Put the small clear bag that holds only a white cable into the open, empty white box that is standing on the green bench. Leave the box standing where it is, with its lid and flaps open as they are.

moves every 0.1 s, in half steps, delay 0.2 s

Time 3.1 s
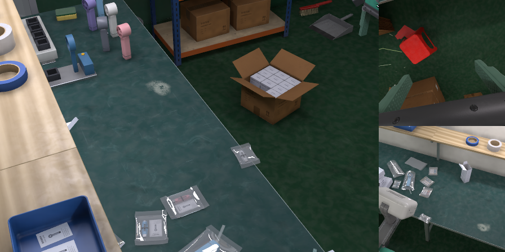C540 R620689550500600500460500591110e702655558

hold
R488516507494502498500
R469538516486502496500
R447562529477504494500
R435576534471506492500
R429584539469506492500e413494470
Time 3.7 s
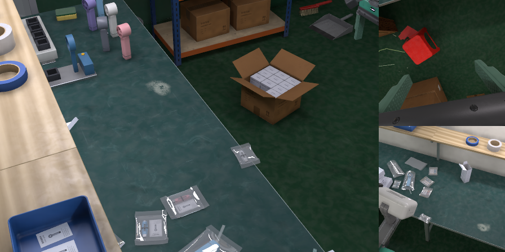C540 R615695553502600492461508592110e698654556

R427584538467506491494e394518457
R427584538467506491500e378516463
R425584538467506493491
R427586538469506494500
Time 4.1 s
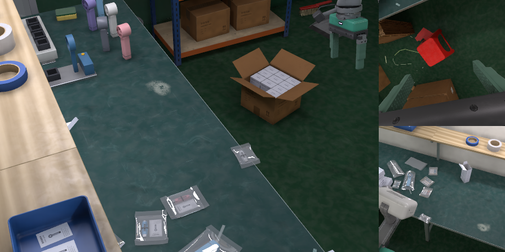C540 R601711560508595471466530589104e678655549

R425586540469508494489
R427584538467508491500
R427584538467506491488e338538516
R428584536467506491500
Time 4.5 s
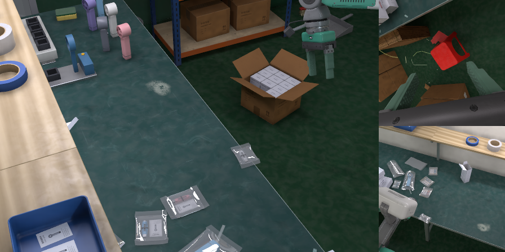C540 R587728567512586451472550582084e649655549

R425586538469506492489
R428584536469508492500e351554559
R428586536467508493491e357542577
R428586534467508493500e363550591
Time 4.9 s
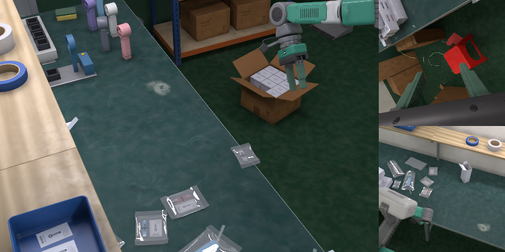C540 R575742573515575435477566572061e626663554

R428586536467506491495e377564595
R428588534469506492500e390576601
R429588533469506492500e406586601
R430590531469508494500e420600605
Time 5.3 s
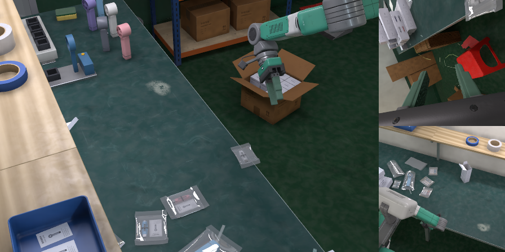C540 R561759580516558420485582556047e600674570

R432592527467508491500
R435594524467508491500
R439596519469506492500
R450592509475506493500
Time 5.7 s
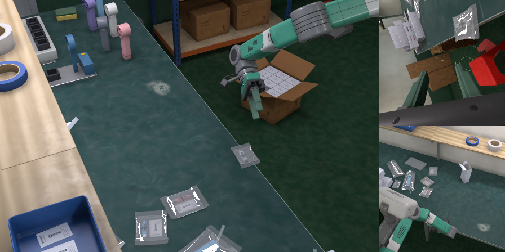C540 R548776586515538409492592538047e584692590

R464584496483506495500e497596580
R480558488490504497500
R492530492
R497508497500502500500
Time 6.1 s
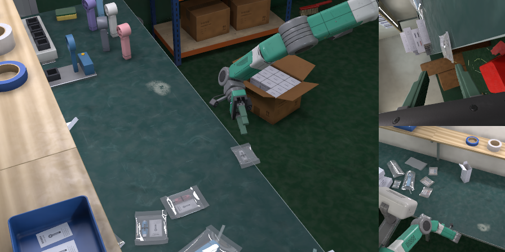C540 R539794587514522404497597522047e580717611

hold
hold
R503508482
R508518465
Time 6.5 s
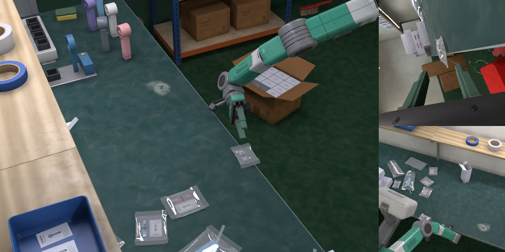C540 R538795586513522403497597522047e580718612

R509524451
R510522449e516518463
R506518454501500502500e516516463
R507514458e516514465
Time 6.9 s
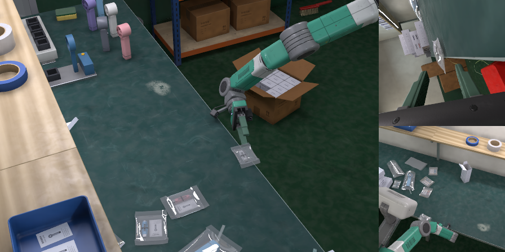C540 R540799579513522403497597522047e582721608

R505508474e510508480
hold
hold
R498500501500500500460
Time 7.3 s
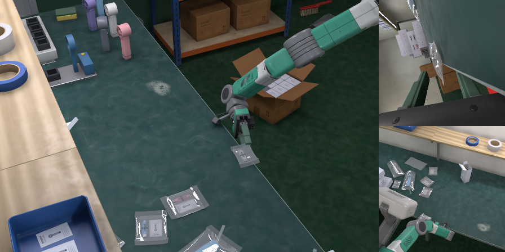C540 R541801573513523404496597523047e584722603

R499500502500500500460
R500500500500500500466
hold
hold
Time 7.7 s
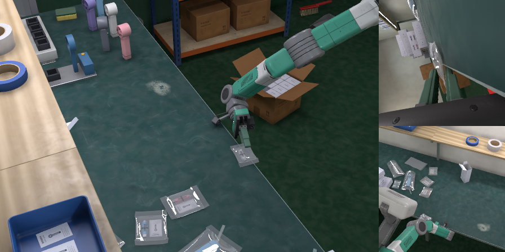C540 R541801573513523404496597523001e584723603

hold
R500498500502500501500
R500492500512500503500
R500484500521500506500
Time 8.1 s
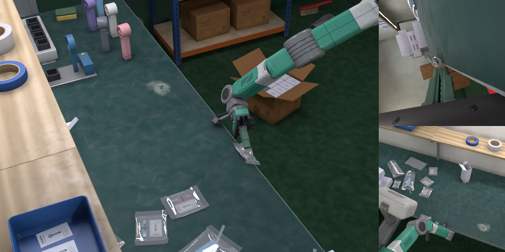C540 R541800573513523404496597523001e584722603

R499476498532500511500
R501472496538500512500
R502470494540498513500
R500472494540494513500
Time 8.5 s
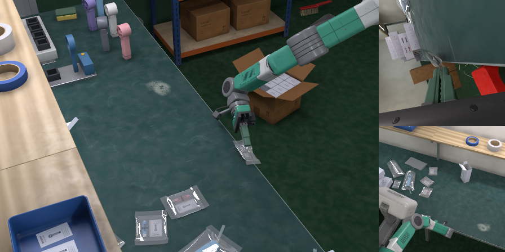C540 R541797573510541410491591541001e586712591

R498474493540490513500e533448432
R494474490539488515500e533454439
R489472487538484514500
R485468486536482514500
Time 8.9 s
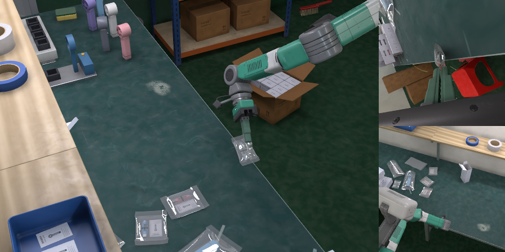C540 R541792572510562422482578560001e590704580

R481460485533478515500
R479454480531476517500
R477448479531474517500
R478444482529474516500
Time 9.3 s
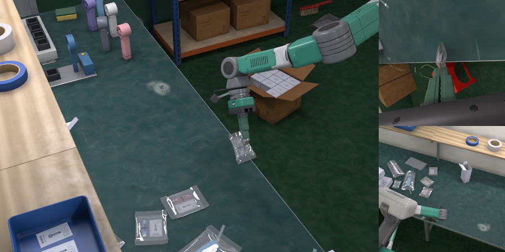C540 R537784569512580442464558573001e599696569

R480438482526472518500e531468469
R484434483524472519500e530466473
R488430484522470518500e535468472
R493430488520468518500e534472474
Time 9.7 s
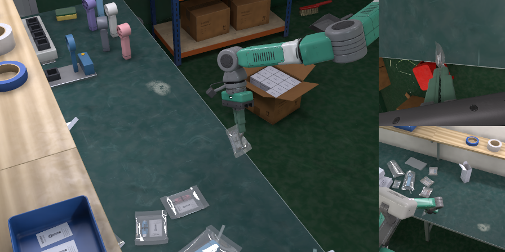C540 R533772565510591459445539574001e605691563

R498426491518466519500
R502426492516466519500
R506426493516466519500
R507426496514464518500e539468478
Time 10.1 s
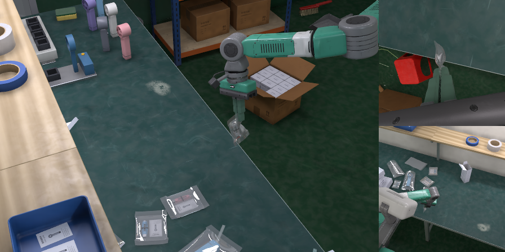C540 R532758563506596473426523564001e611686558

R509424496512464518500
R509426498510464517500
R509428496508462517500
R507430496505460514500
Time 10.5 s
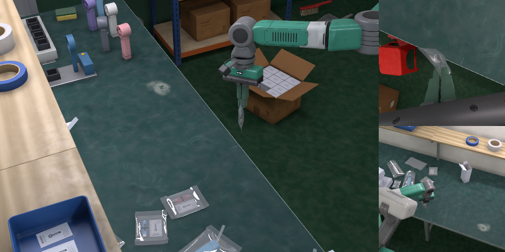C540 R534745563500598480413509548001e617681554

R506436500504460509500e515462500
R506440502503460505500e505464505
R504452501501458502500e495470509
R501464502500460500500
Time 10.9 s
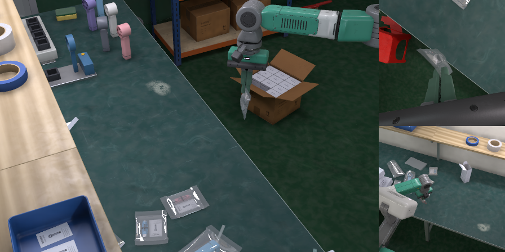C540 R536731562496598483402500520001e622673553

R500480500500464500500
R500490500500472500500
R500498500500484500500
hold
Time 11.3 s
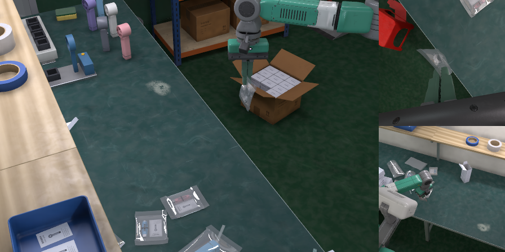C540 R536726562500599483400499496001e620671554

hold
hold
hold
hold
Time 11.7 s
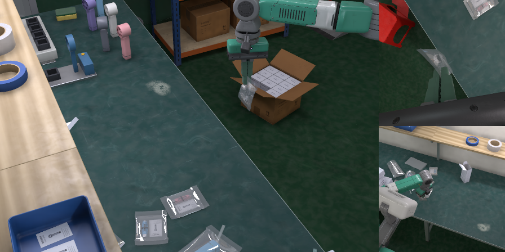C540 R536726562501599483400499493001e620671555

hold
hold
hold
hold
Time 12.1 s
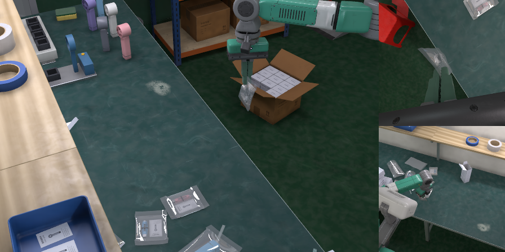C540 R536726563501599483400499494001e620671555

B504500498
B513500493
B524500488
B534500483
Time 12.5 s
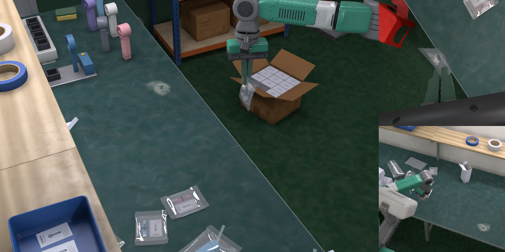C540 R535726563501599483400500494001e619671555

B543501478
B552502473
B559503470
B564504468
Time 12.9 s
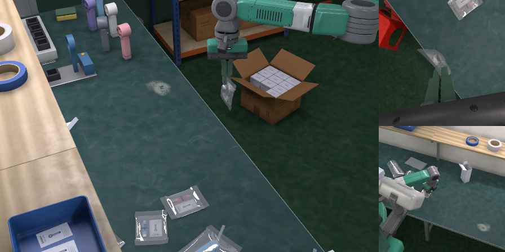C540 R518726564500599483400500499001e605671551

B568506465
B571508463
B571510463
B570512464
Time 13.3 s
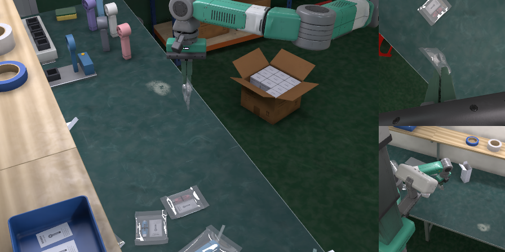C540 R484726566498598483401499510001e565671544

B568513465
B564514467
B558514469
B552514472
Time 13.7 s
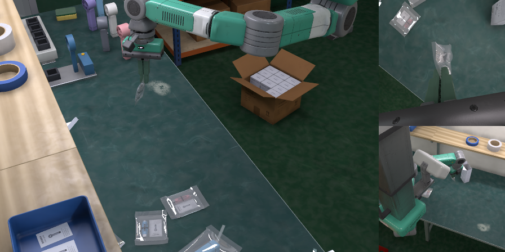C540 R457726568496598483402499519001e540671540

B544513476
B535512481
B525509486
B516505491
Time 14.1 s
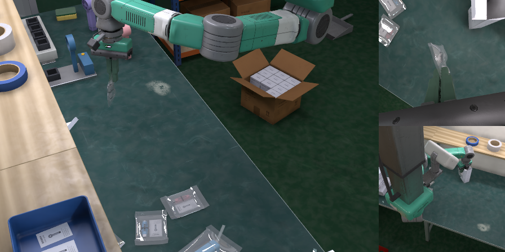C540 R434725570495598484404499527001e511671535

hold
hold
hold
hold
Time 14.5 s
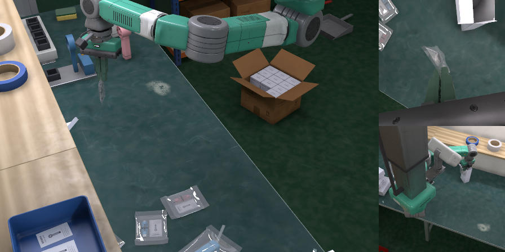C540 R430726571495599484404500529001e506671535

hold
hold
hold
hold
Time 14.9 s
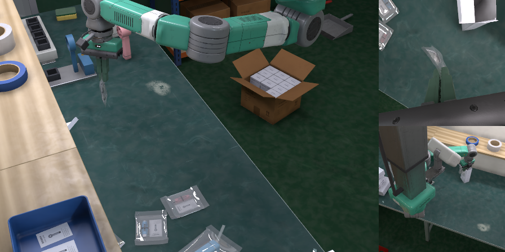C540 R430726571495599484404499529001e506671535

hold
hold
hold
hold
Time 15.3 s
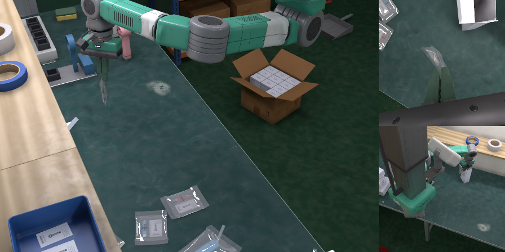C540 R430726571495599484404499529001e506671535

hold
hold
hold
hold
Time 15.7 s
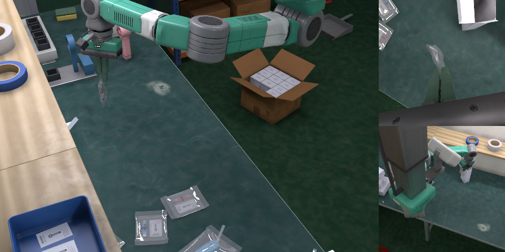C540 R430726571495599484404499529001e506671535

hold
hold
hold
hold
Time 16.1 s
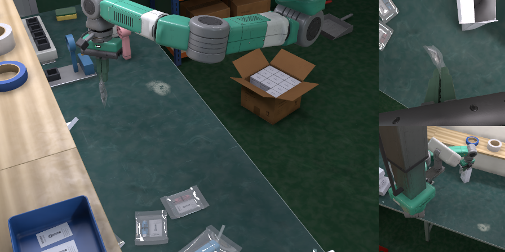C540 R430726571495599484404499529001e506671535

hold
hold
hold
hold
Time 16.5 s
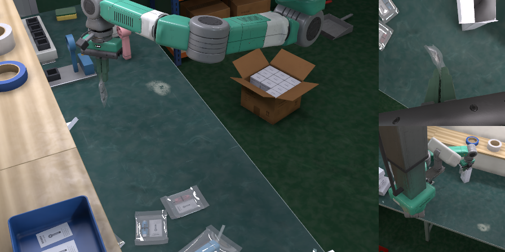C540 R430726571495599484404499528001e506671535

hold
hold
hold
hold
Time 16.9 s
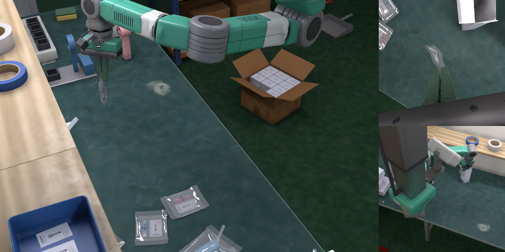C540 R430726571495599484404499528001e506671535

hold
hold
hold
hold
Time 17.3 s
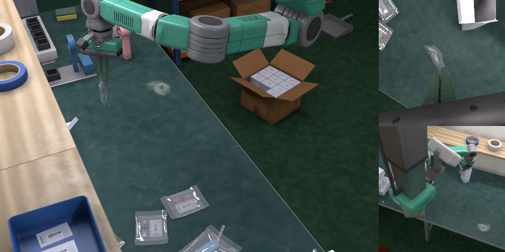C540 R430726571495599484404499529001e506671535

hold
hold
hold
hold
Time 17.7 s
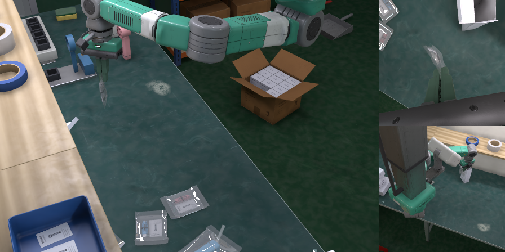C540 R430726571495599484404499529001e506671535

hold
hold
hold
hold
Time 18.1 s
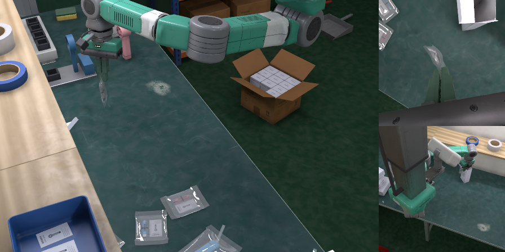C540 R430726571495599484404499528001e506671535

hold
hold
hold
hold
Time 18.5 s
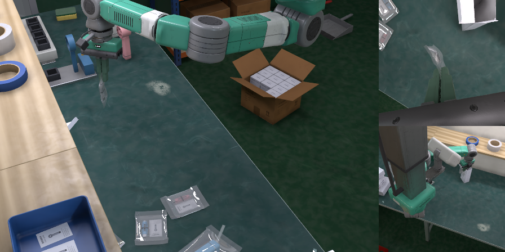C540 R430726571495599484404499528001e506671535

hold
hold
hold
hold
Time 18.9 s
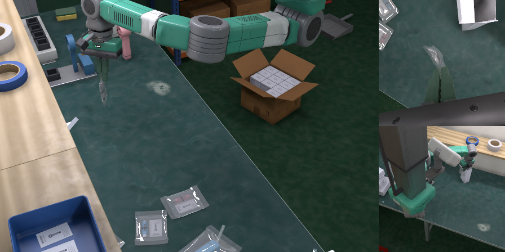C540 R430726571495599484404499528001e506671535

hold
hold
hold
hold
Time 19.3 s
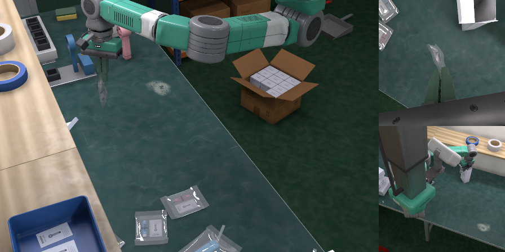C540 R430726571495599484404499529001e506671535

hold
hold
hold
hold
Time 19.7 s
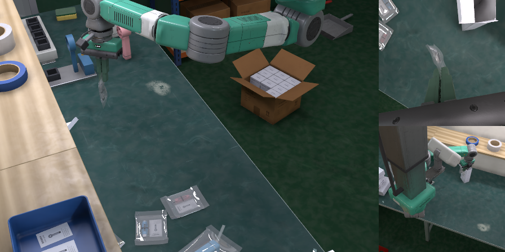C540 R430726571495599484404499529001e506671535

hold
hold
hold
hold
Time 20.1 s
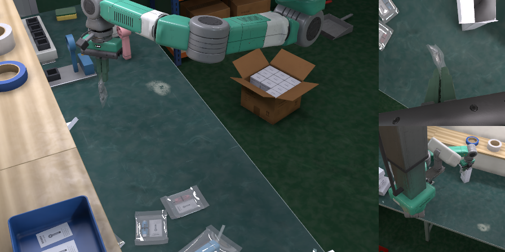C540 R430726571495599484404499529001e506671535

hold
hold
hold
hold
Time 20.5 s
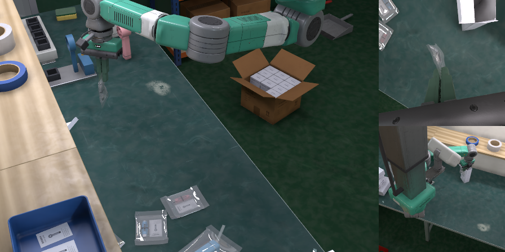C540 R430726571495599484404499529001e506671535

hold
hold
hold
hold
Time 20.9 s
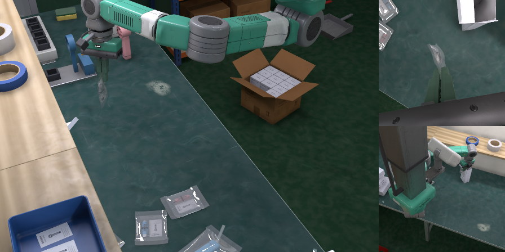C540 R430726571495599484404499529001e506671535

hold
hold
hold
hold
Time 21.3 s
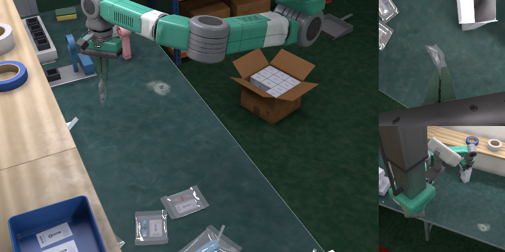C540 R430726571495599484404499529001e506671535

hold
hold
hold
hold
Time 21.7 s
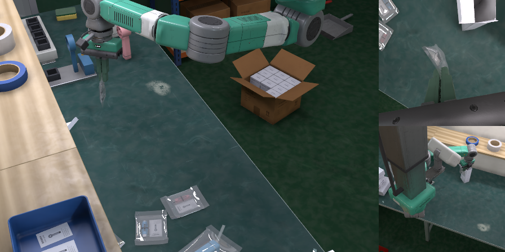C540 R430726571495599484404499529001e506671535

hold
hold
hold
hold
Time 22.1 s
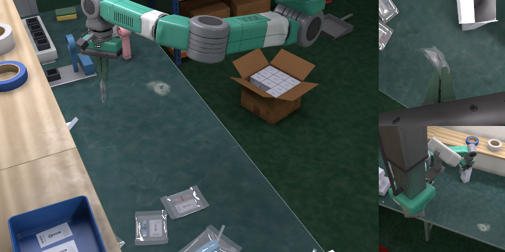C540 R430726571495599484404499529001e506671535

hold
hold
hold
hold
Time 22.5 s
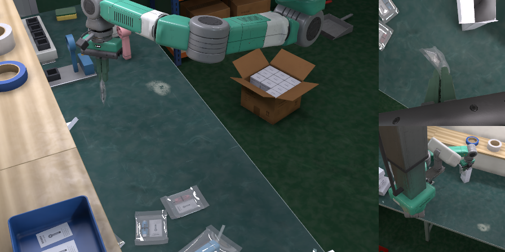C540 R430726571495599484404499529001e506671535

hold
hold
hold
hold
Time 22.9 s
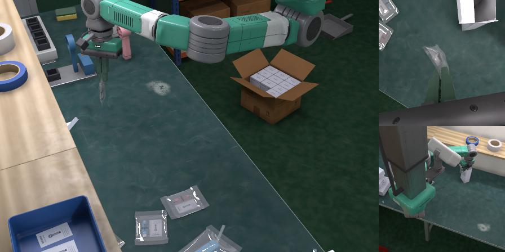C540 R430726571495599484404499529001e506671535

hold
hold
hold
hold
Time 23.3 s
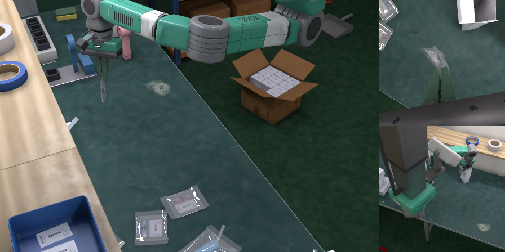C540 R430726571495599484404499529001e506671535

hold
hold
hold
hold
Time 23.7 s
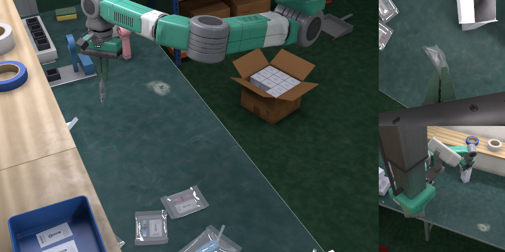C540 R430726571495599484404499529001e506671535

hold
hold
hold
hold
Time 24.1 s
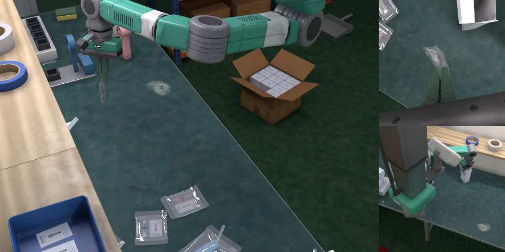C540 R430726571495599484404499529001e506671535

hold
hold
hold
hold
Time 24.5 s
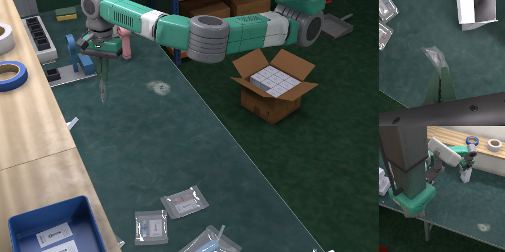C540 R430726571495599484404499529001e506671535

hold
hold
hold
hold
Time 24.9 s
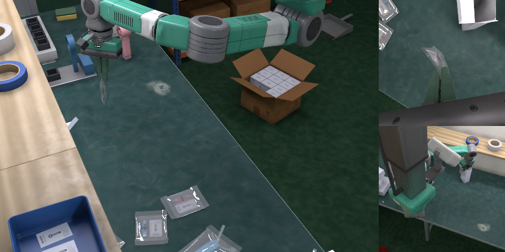C540 R430726571495599484404499529001e506671535

hold
hold
hold
hold
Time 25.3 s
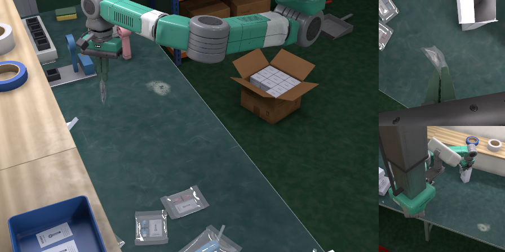C540 R430726571495599484404499529001e506671535

hold
hold
hold
hold
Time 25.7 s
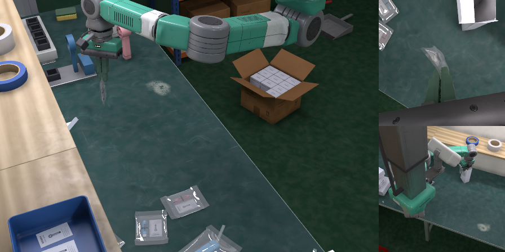C540 R430726571495599484404499529001e506671535

hold
hold
hold
hold
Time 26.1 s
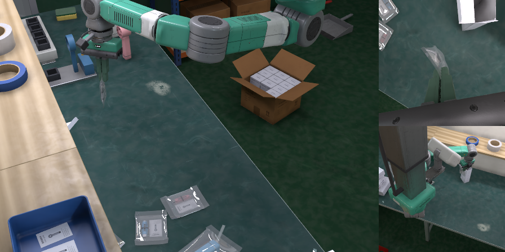C540 R430726571495599484404499529001e506671535

hold
hold
hold
hold
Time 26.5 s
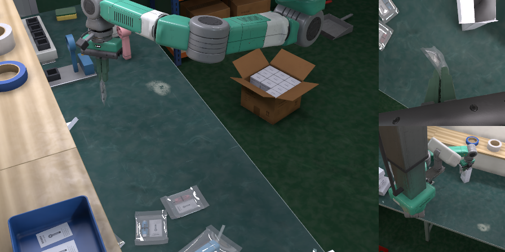C540 R430726571495599484404499529001e506671535

hold
hold
hold
hold
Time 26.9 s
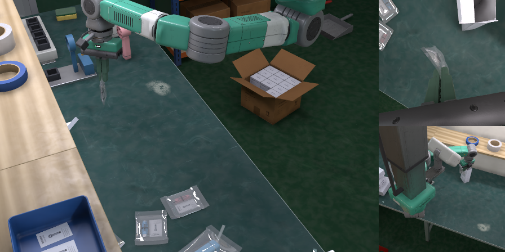C540 R430726571495599484404499529001e506671535

hold
hold
hold
hold
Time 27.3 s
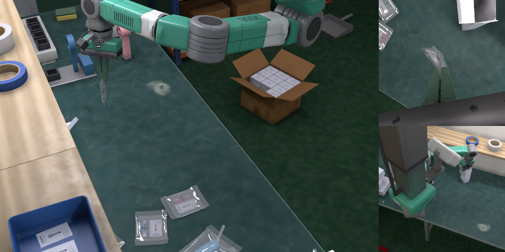C540 R430726571495599484404499529001e506671535

R480494499495508505500
R457488497487516509500
R436484493482524512500
R428486489479528515500
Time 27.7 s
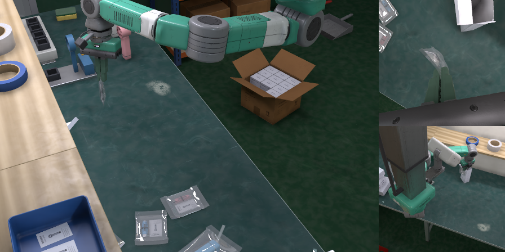C540 R426725571491598481406498533001e505671536

R427494480479530517500e482494526
R428500474476532518500e489496518
R430508467477530517500e490502514
R435512464479528517500
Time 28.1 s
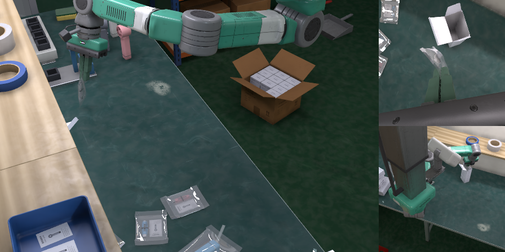C540 R413723568477593471414495551001e501670542

R447516465484520512500
R459518468492514508500
R474512481
hold
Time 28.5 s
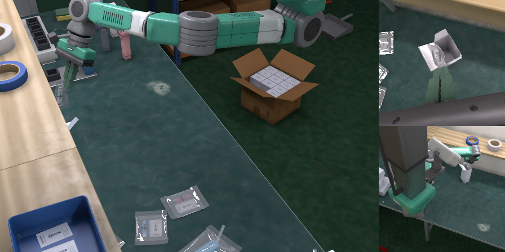C540 R402726561466587465422495563001e499672543

R499500498498500501500
hold
hold
hold
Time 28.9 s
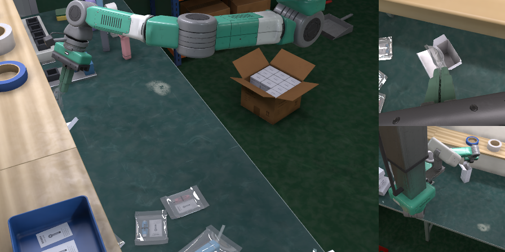C540 R401727560465587465423495564001e499673543

hold
hold
hold
hold
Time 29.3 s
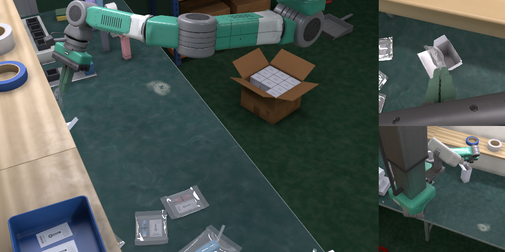C540 R401726560465587465423495564001e499673543

hold
hold
hold
hold
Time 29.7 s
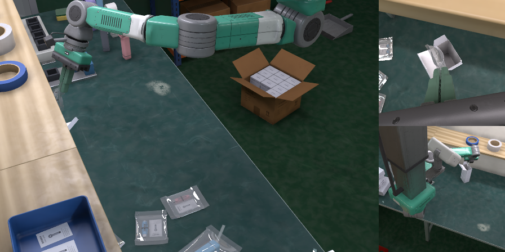C540 R401726560465587465423495564001e499673543

hold
hold
hold
hold
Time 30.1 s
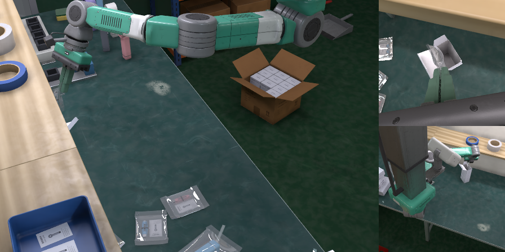C540 R401727560465587465423495564001e499673543

hold
hold
hold
hold
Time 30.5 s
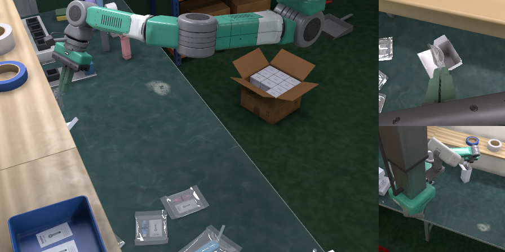C540 R401727560465587465423495564001e499673543

hold
hold
hold
hold
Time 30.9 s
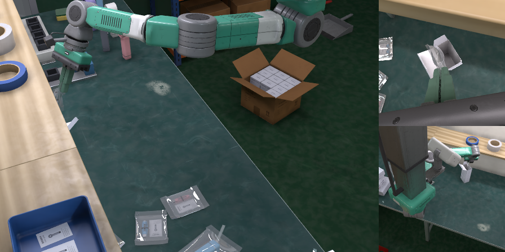C540 R401727560465587465423495564001e499673543

hold
hold
hold
hold
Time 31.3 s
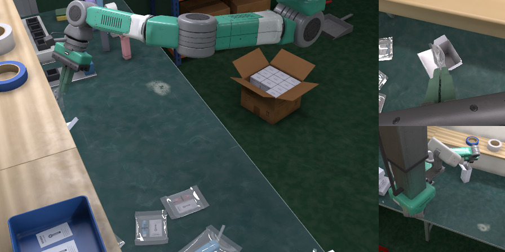C540 R401727560465587465423495564001e499673543

hold
hold
hold
hold
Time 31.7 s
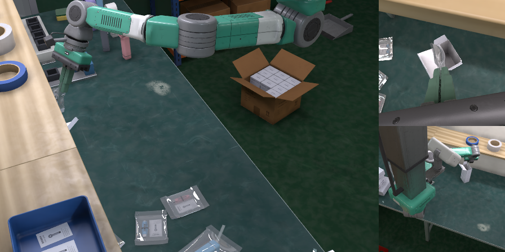C540 R401726560465587465423495564001e499673543

hold
hold
hold
hold
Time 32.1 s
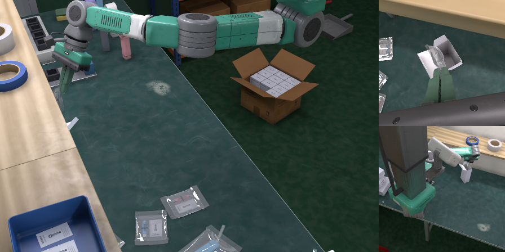C540 R401727560465587465423495564001e499673543

hold
hold
hold
hold
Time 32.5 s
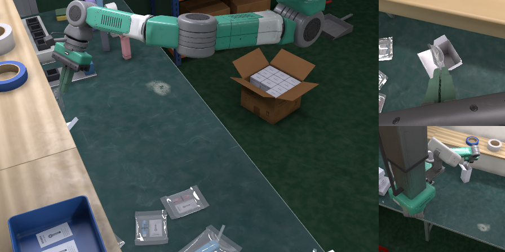C540 R401727560465587465423495564001e499673543

hold
hold
hold
hold
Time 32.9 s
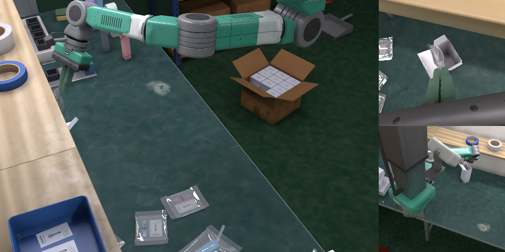C540 R401727560465587465423495564001e499673543

hold
hold
hold
hold
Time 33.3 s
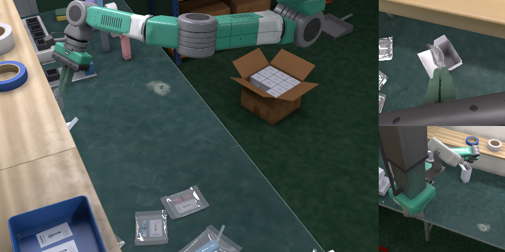C540 R401726560465587465423495564001e499673543

hold
hold
hold
hold
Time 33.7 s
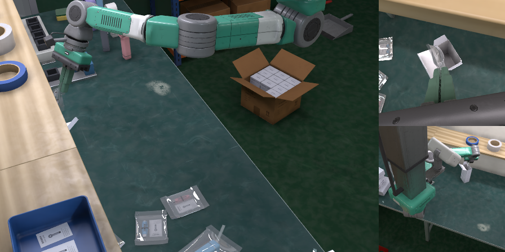C540 R401727560465587465423495564001e499673543

hold
hold
hold
hold
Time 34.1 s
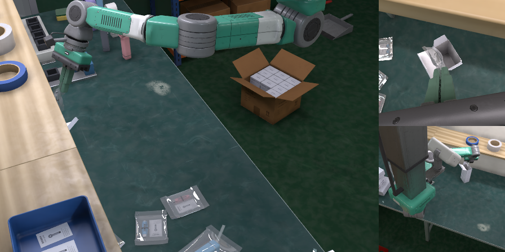C540 R401727560465587465423495564001e499673543

hold
hold
hold
hold
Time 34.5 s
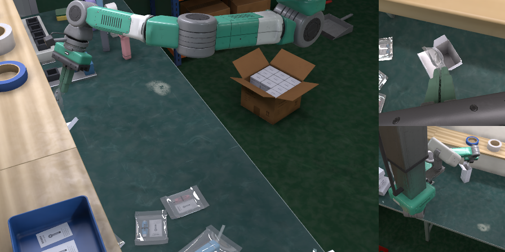C540 R401727560465587465423495564001e499673543

hold
hold
hold
hold
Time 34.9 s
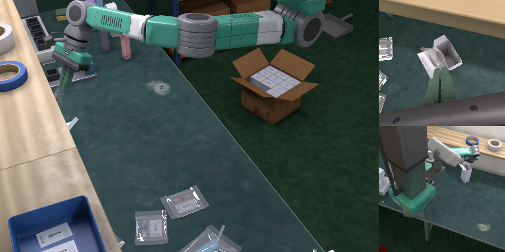C540 R401727560465587465423495564001e499673543

hold
hold
hold
hold
hold
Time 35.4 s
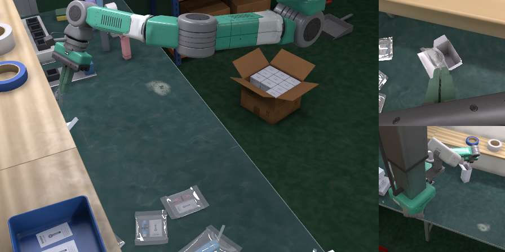C540 R401727560465587465423495564001e499673543

hold
hold
hold
hold
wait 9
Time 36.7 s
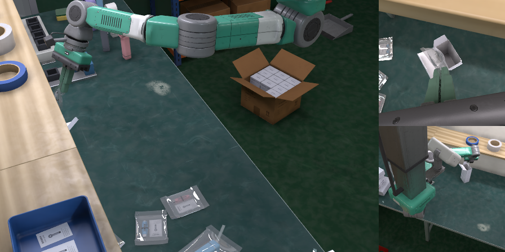C540 R401726560465587465423495564001e499673543

hold
hold
hold
hold
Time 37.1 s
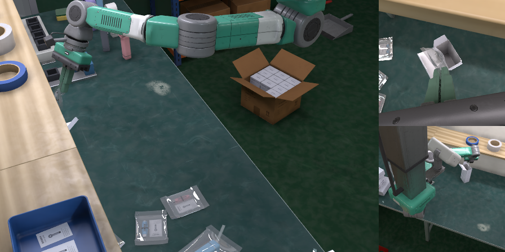C540 R401726560465587465423495564001e499673543

hold
hold
hold
R494502500497508497500
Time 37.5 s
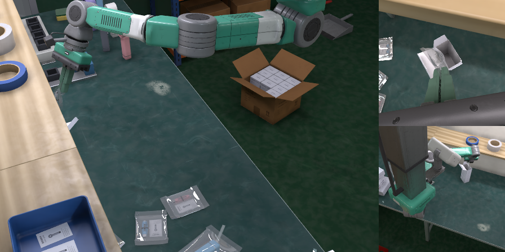C540 R401726560465587465423495564001e499673543

R487504503493516496500
R481512503491524494500
R477520500491524494500
R478538496498514493500
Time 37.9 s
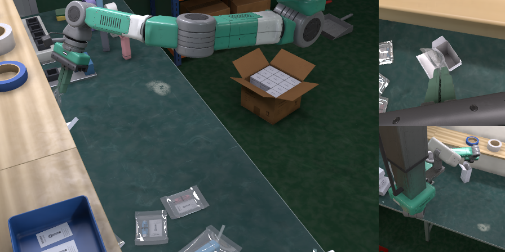C540 R398727560464586465429499570001e498674545

R481552495504502495500e485530517
R485562494511492497500e486532515
R485562494517488498500
R485560494521484499500
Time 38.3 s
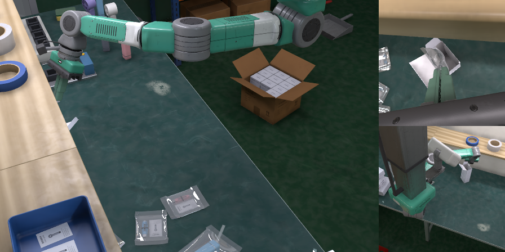C540 R395737559466588467432501573001e495679548

R485560494520482501500
R485558494518480503500
R485556494518480503500
R485552494516476502500
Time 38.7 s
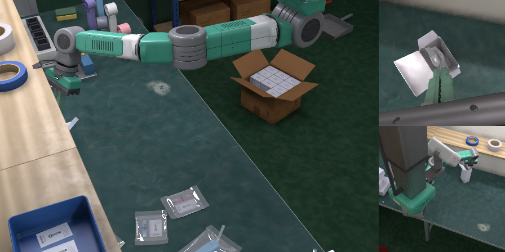C540 R392748558469592476424492564001e493688550

R487550494514474502500
R488550497512474503500
R489546495509476506500
R489536495504480507500
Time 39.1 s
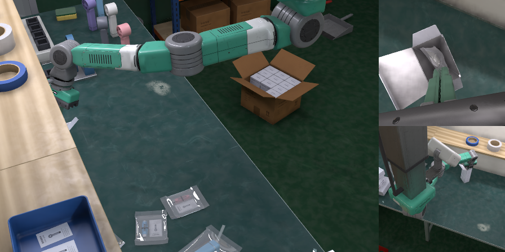C540 R389757557472594480416486552001e491693554

R493528496501484504500
hold
R498506499
hold
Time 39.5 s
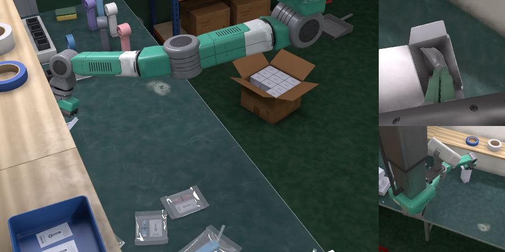C540 R388764556471593479410481540001e490699558

hold
R500500500
hold
hold
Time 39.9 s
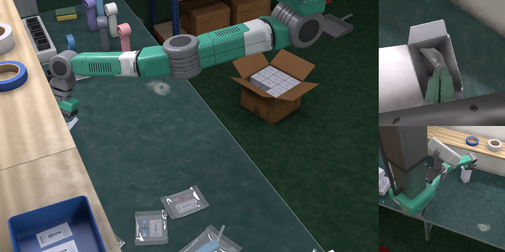C540 R388764556471593479410481540001e490699559

hold
hold
hold
hold
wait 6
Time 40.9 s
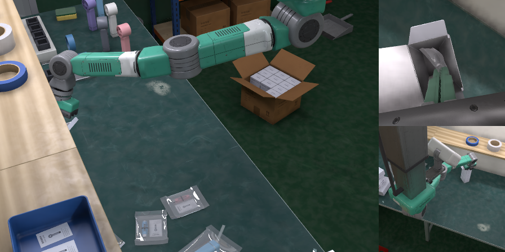C540 R388764556471593479410481540001e490699559

hold
hold
hold
hold
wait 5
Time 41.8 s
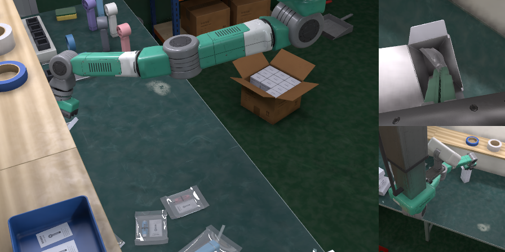C540 R388764556471593479410481540001e490699559

hold
hold
hold
hold
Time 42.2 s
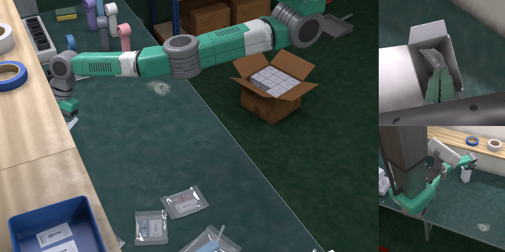C540 R388764556471593479410482540001e490699559

hold
hold
hold
hold
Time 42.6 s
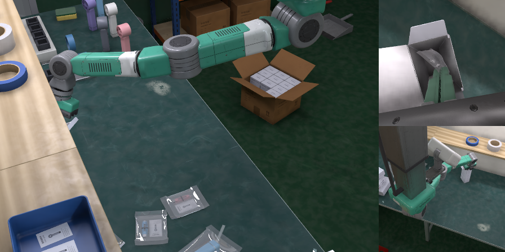C540 R388764556471593479410481540001e490699559

hold
hold
hold
hold
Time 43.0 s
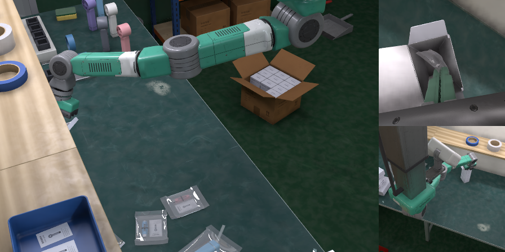C540 R388764556471593479410481540001e490699559

hold
hold
hold
hold
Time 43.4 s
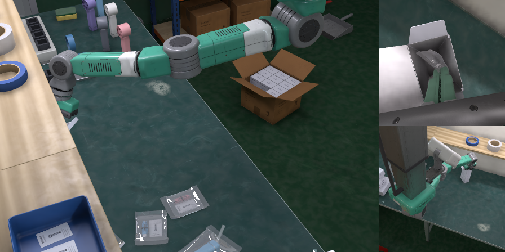C540 R388764556471593479410481540001e490699559

hold
hold
hold
hold
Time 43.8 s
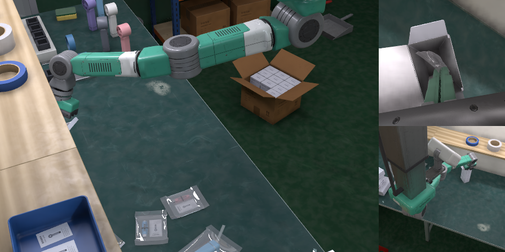C540 R388764556471593479410481540001e490699559

hold
hold
hold
hold
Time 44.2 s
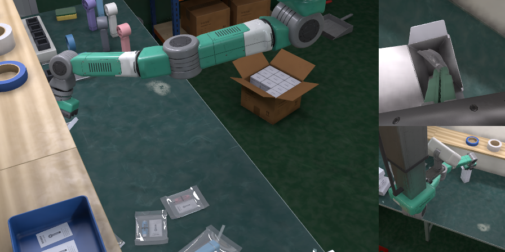C540 R388764556471593479410481540001e490699559

hold
hold
hold
hold
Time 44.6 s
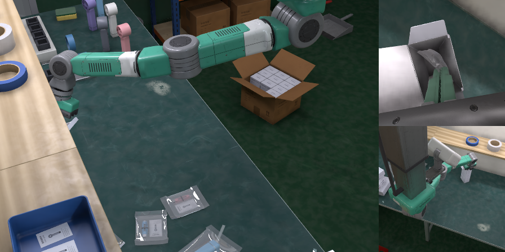C540 R388764556471593479410481540001e490699559

hold
hold
hold
hold
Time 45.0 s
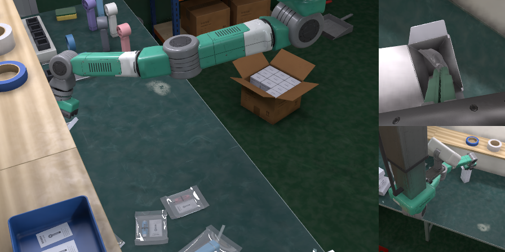C540 R388764556471593479410481540001e490699559

hold
hold
hold
hold
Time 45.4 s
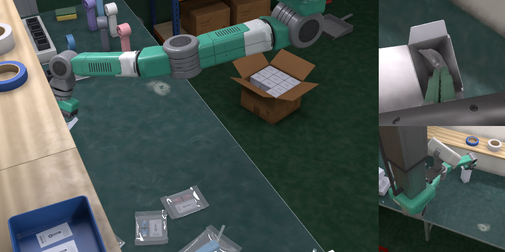C540 R388764556471593479410481540001e490699559

hold
hold
hold
hold
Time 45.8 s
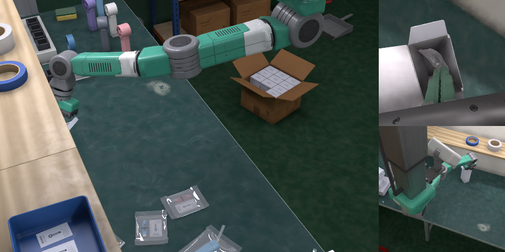C540 R388764556471593479410481540001e490699559

hold
hold
hold
hold
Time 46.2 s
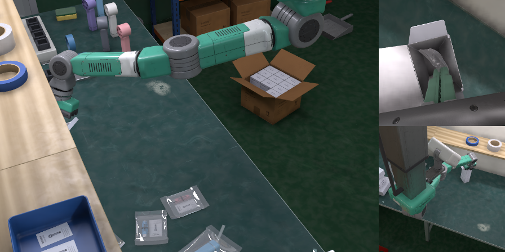C540 R388764556471593479410481540001e490699559

hold
hold
hold
hold
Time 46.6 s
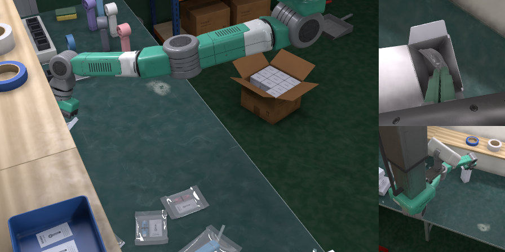C540 R388764556471593479410481540001e490699559

hold
hold
hold
hold
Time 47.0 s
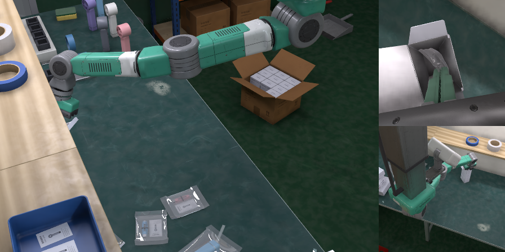C540 R388764556471593479410481540001e490699559

hold
hold
hold
hold
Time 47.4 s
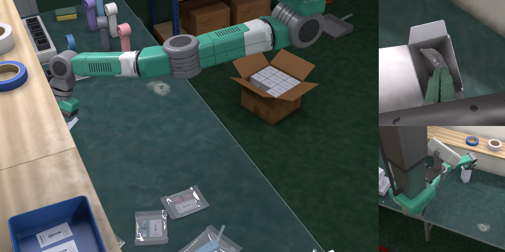C540 R388764556471593479410481540001e490699559

hold
hold
hold
hold
hold
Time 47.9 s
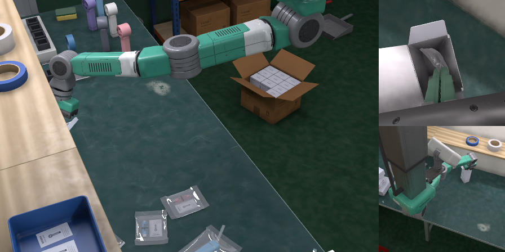C540 R388764556471593479410481540001e490699559

hold
hold
hold
hold
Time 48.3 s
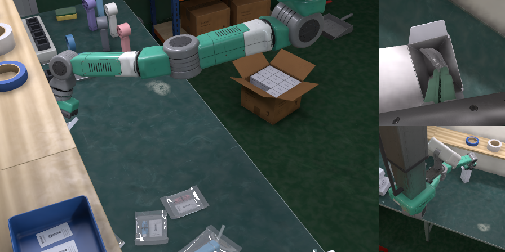C540 R388764556471593479410481540001e490699559

hold
hold
R500500500500500500512
hold
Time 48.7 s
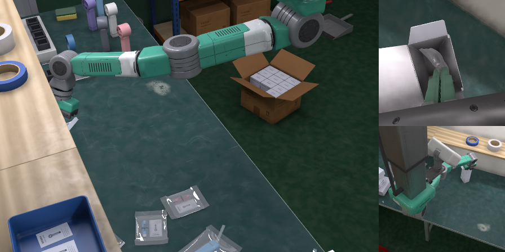C540 R388764556471593479410481540001e490699559

R500498500
R505482504e506480487
R512460508
R518438511499500502500
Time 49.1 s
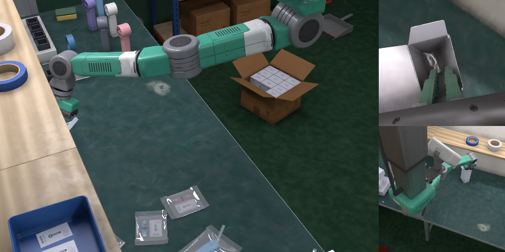C540 R388764556471593479410481540013e490698558

R522426516499500504500
R526418519498500508500
R532418521495500511500e528442450
R535422522494500513500
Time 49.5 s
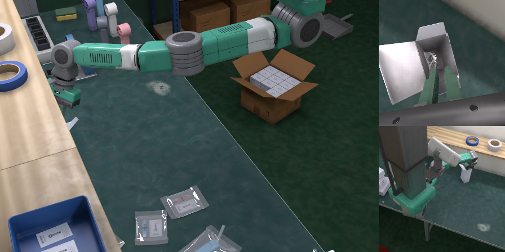C540 R391752559469593478411480540013e494689549

R539426523494500513540
R539436523495500511540
R534448522498500506540
R523468515499500502540
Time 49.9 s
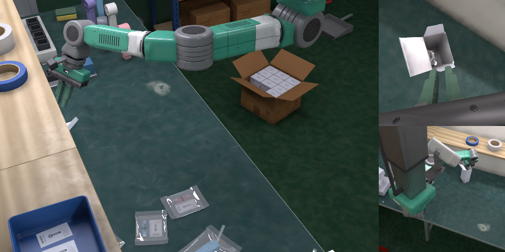C540 R398737563461588474413473541013e500679540

R509484506500500500540
R502498501500500500540
R500502500500500500540
R500502500500500500540
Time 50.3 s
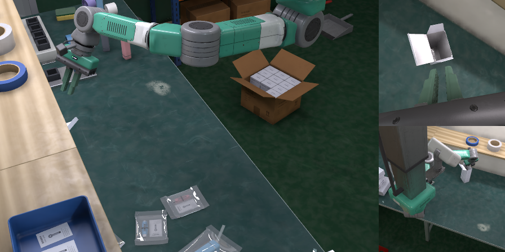C540 R402731566459587473413472541034e501677539

R500500500500500500540
R500500500500500500529
hold
hold
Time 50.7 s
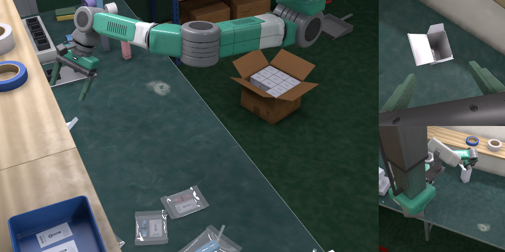C540 R402732566459587474413472541099e501677539

hold
hold
hold
hold
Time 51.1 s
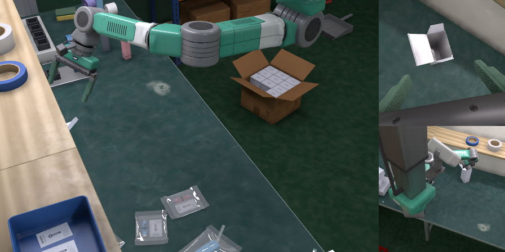C540 R402732566459587474413472541110e501677539

hold
hold
hold
hold
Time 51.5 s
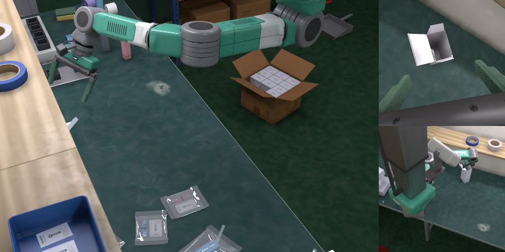C540 R402732566459587474413472541110e501677539

done
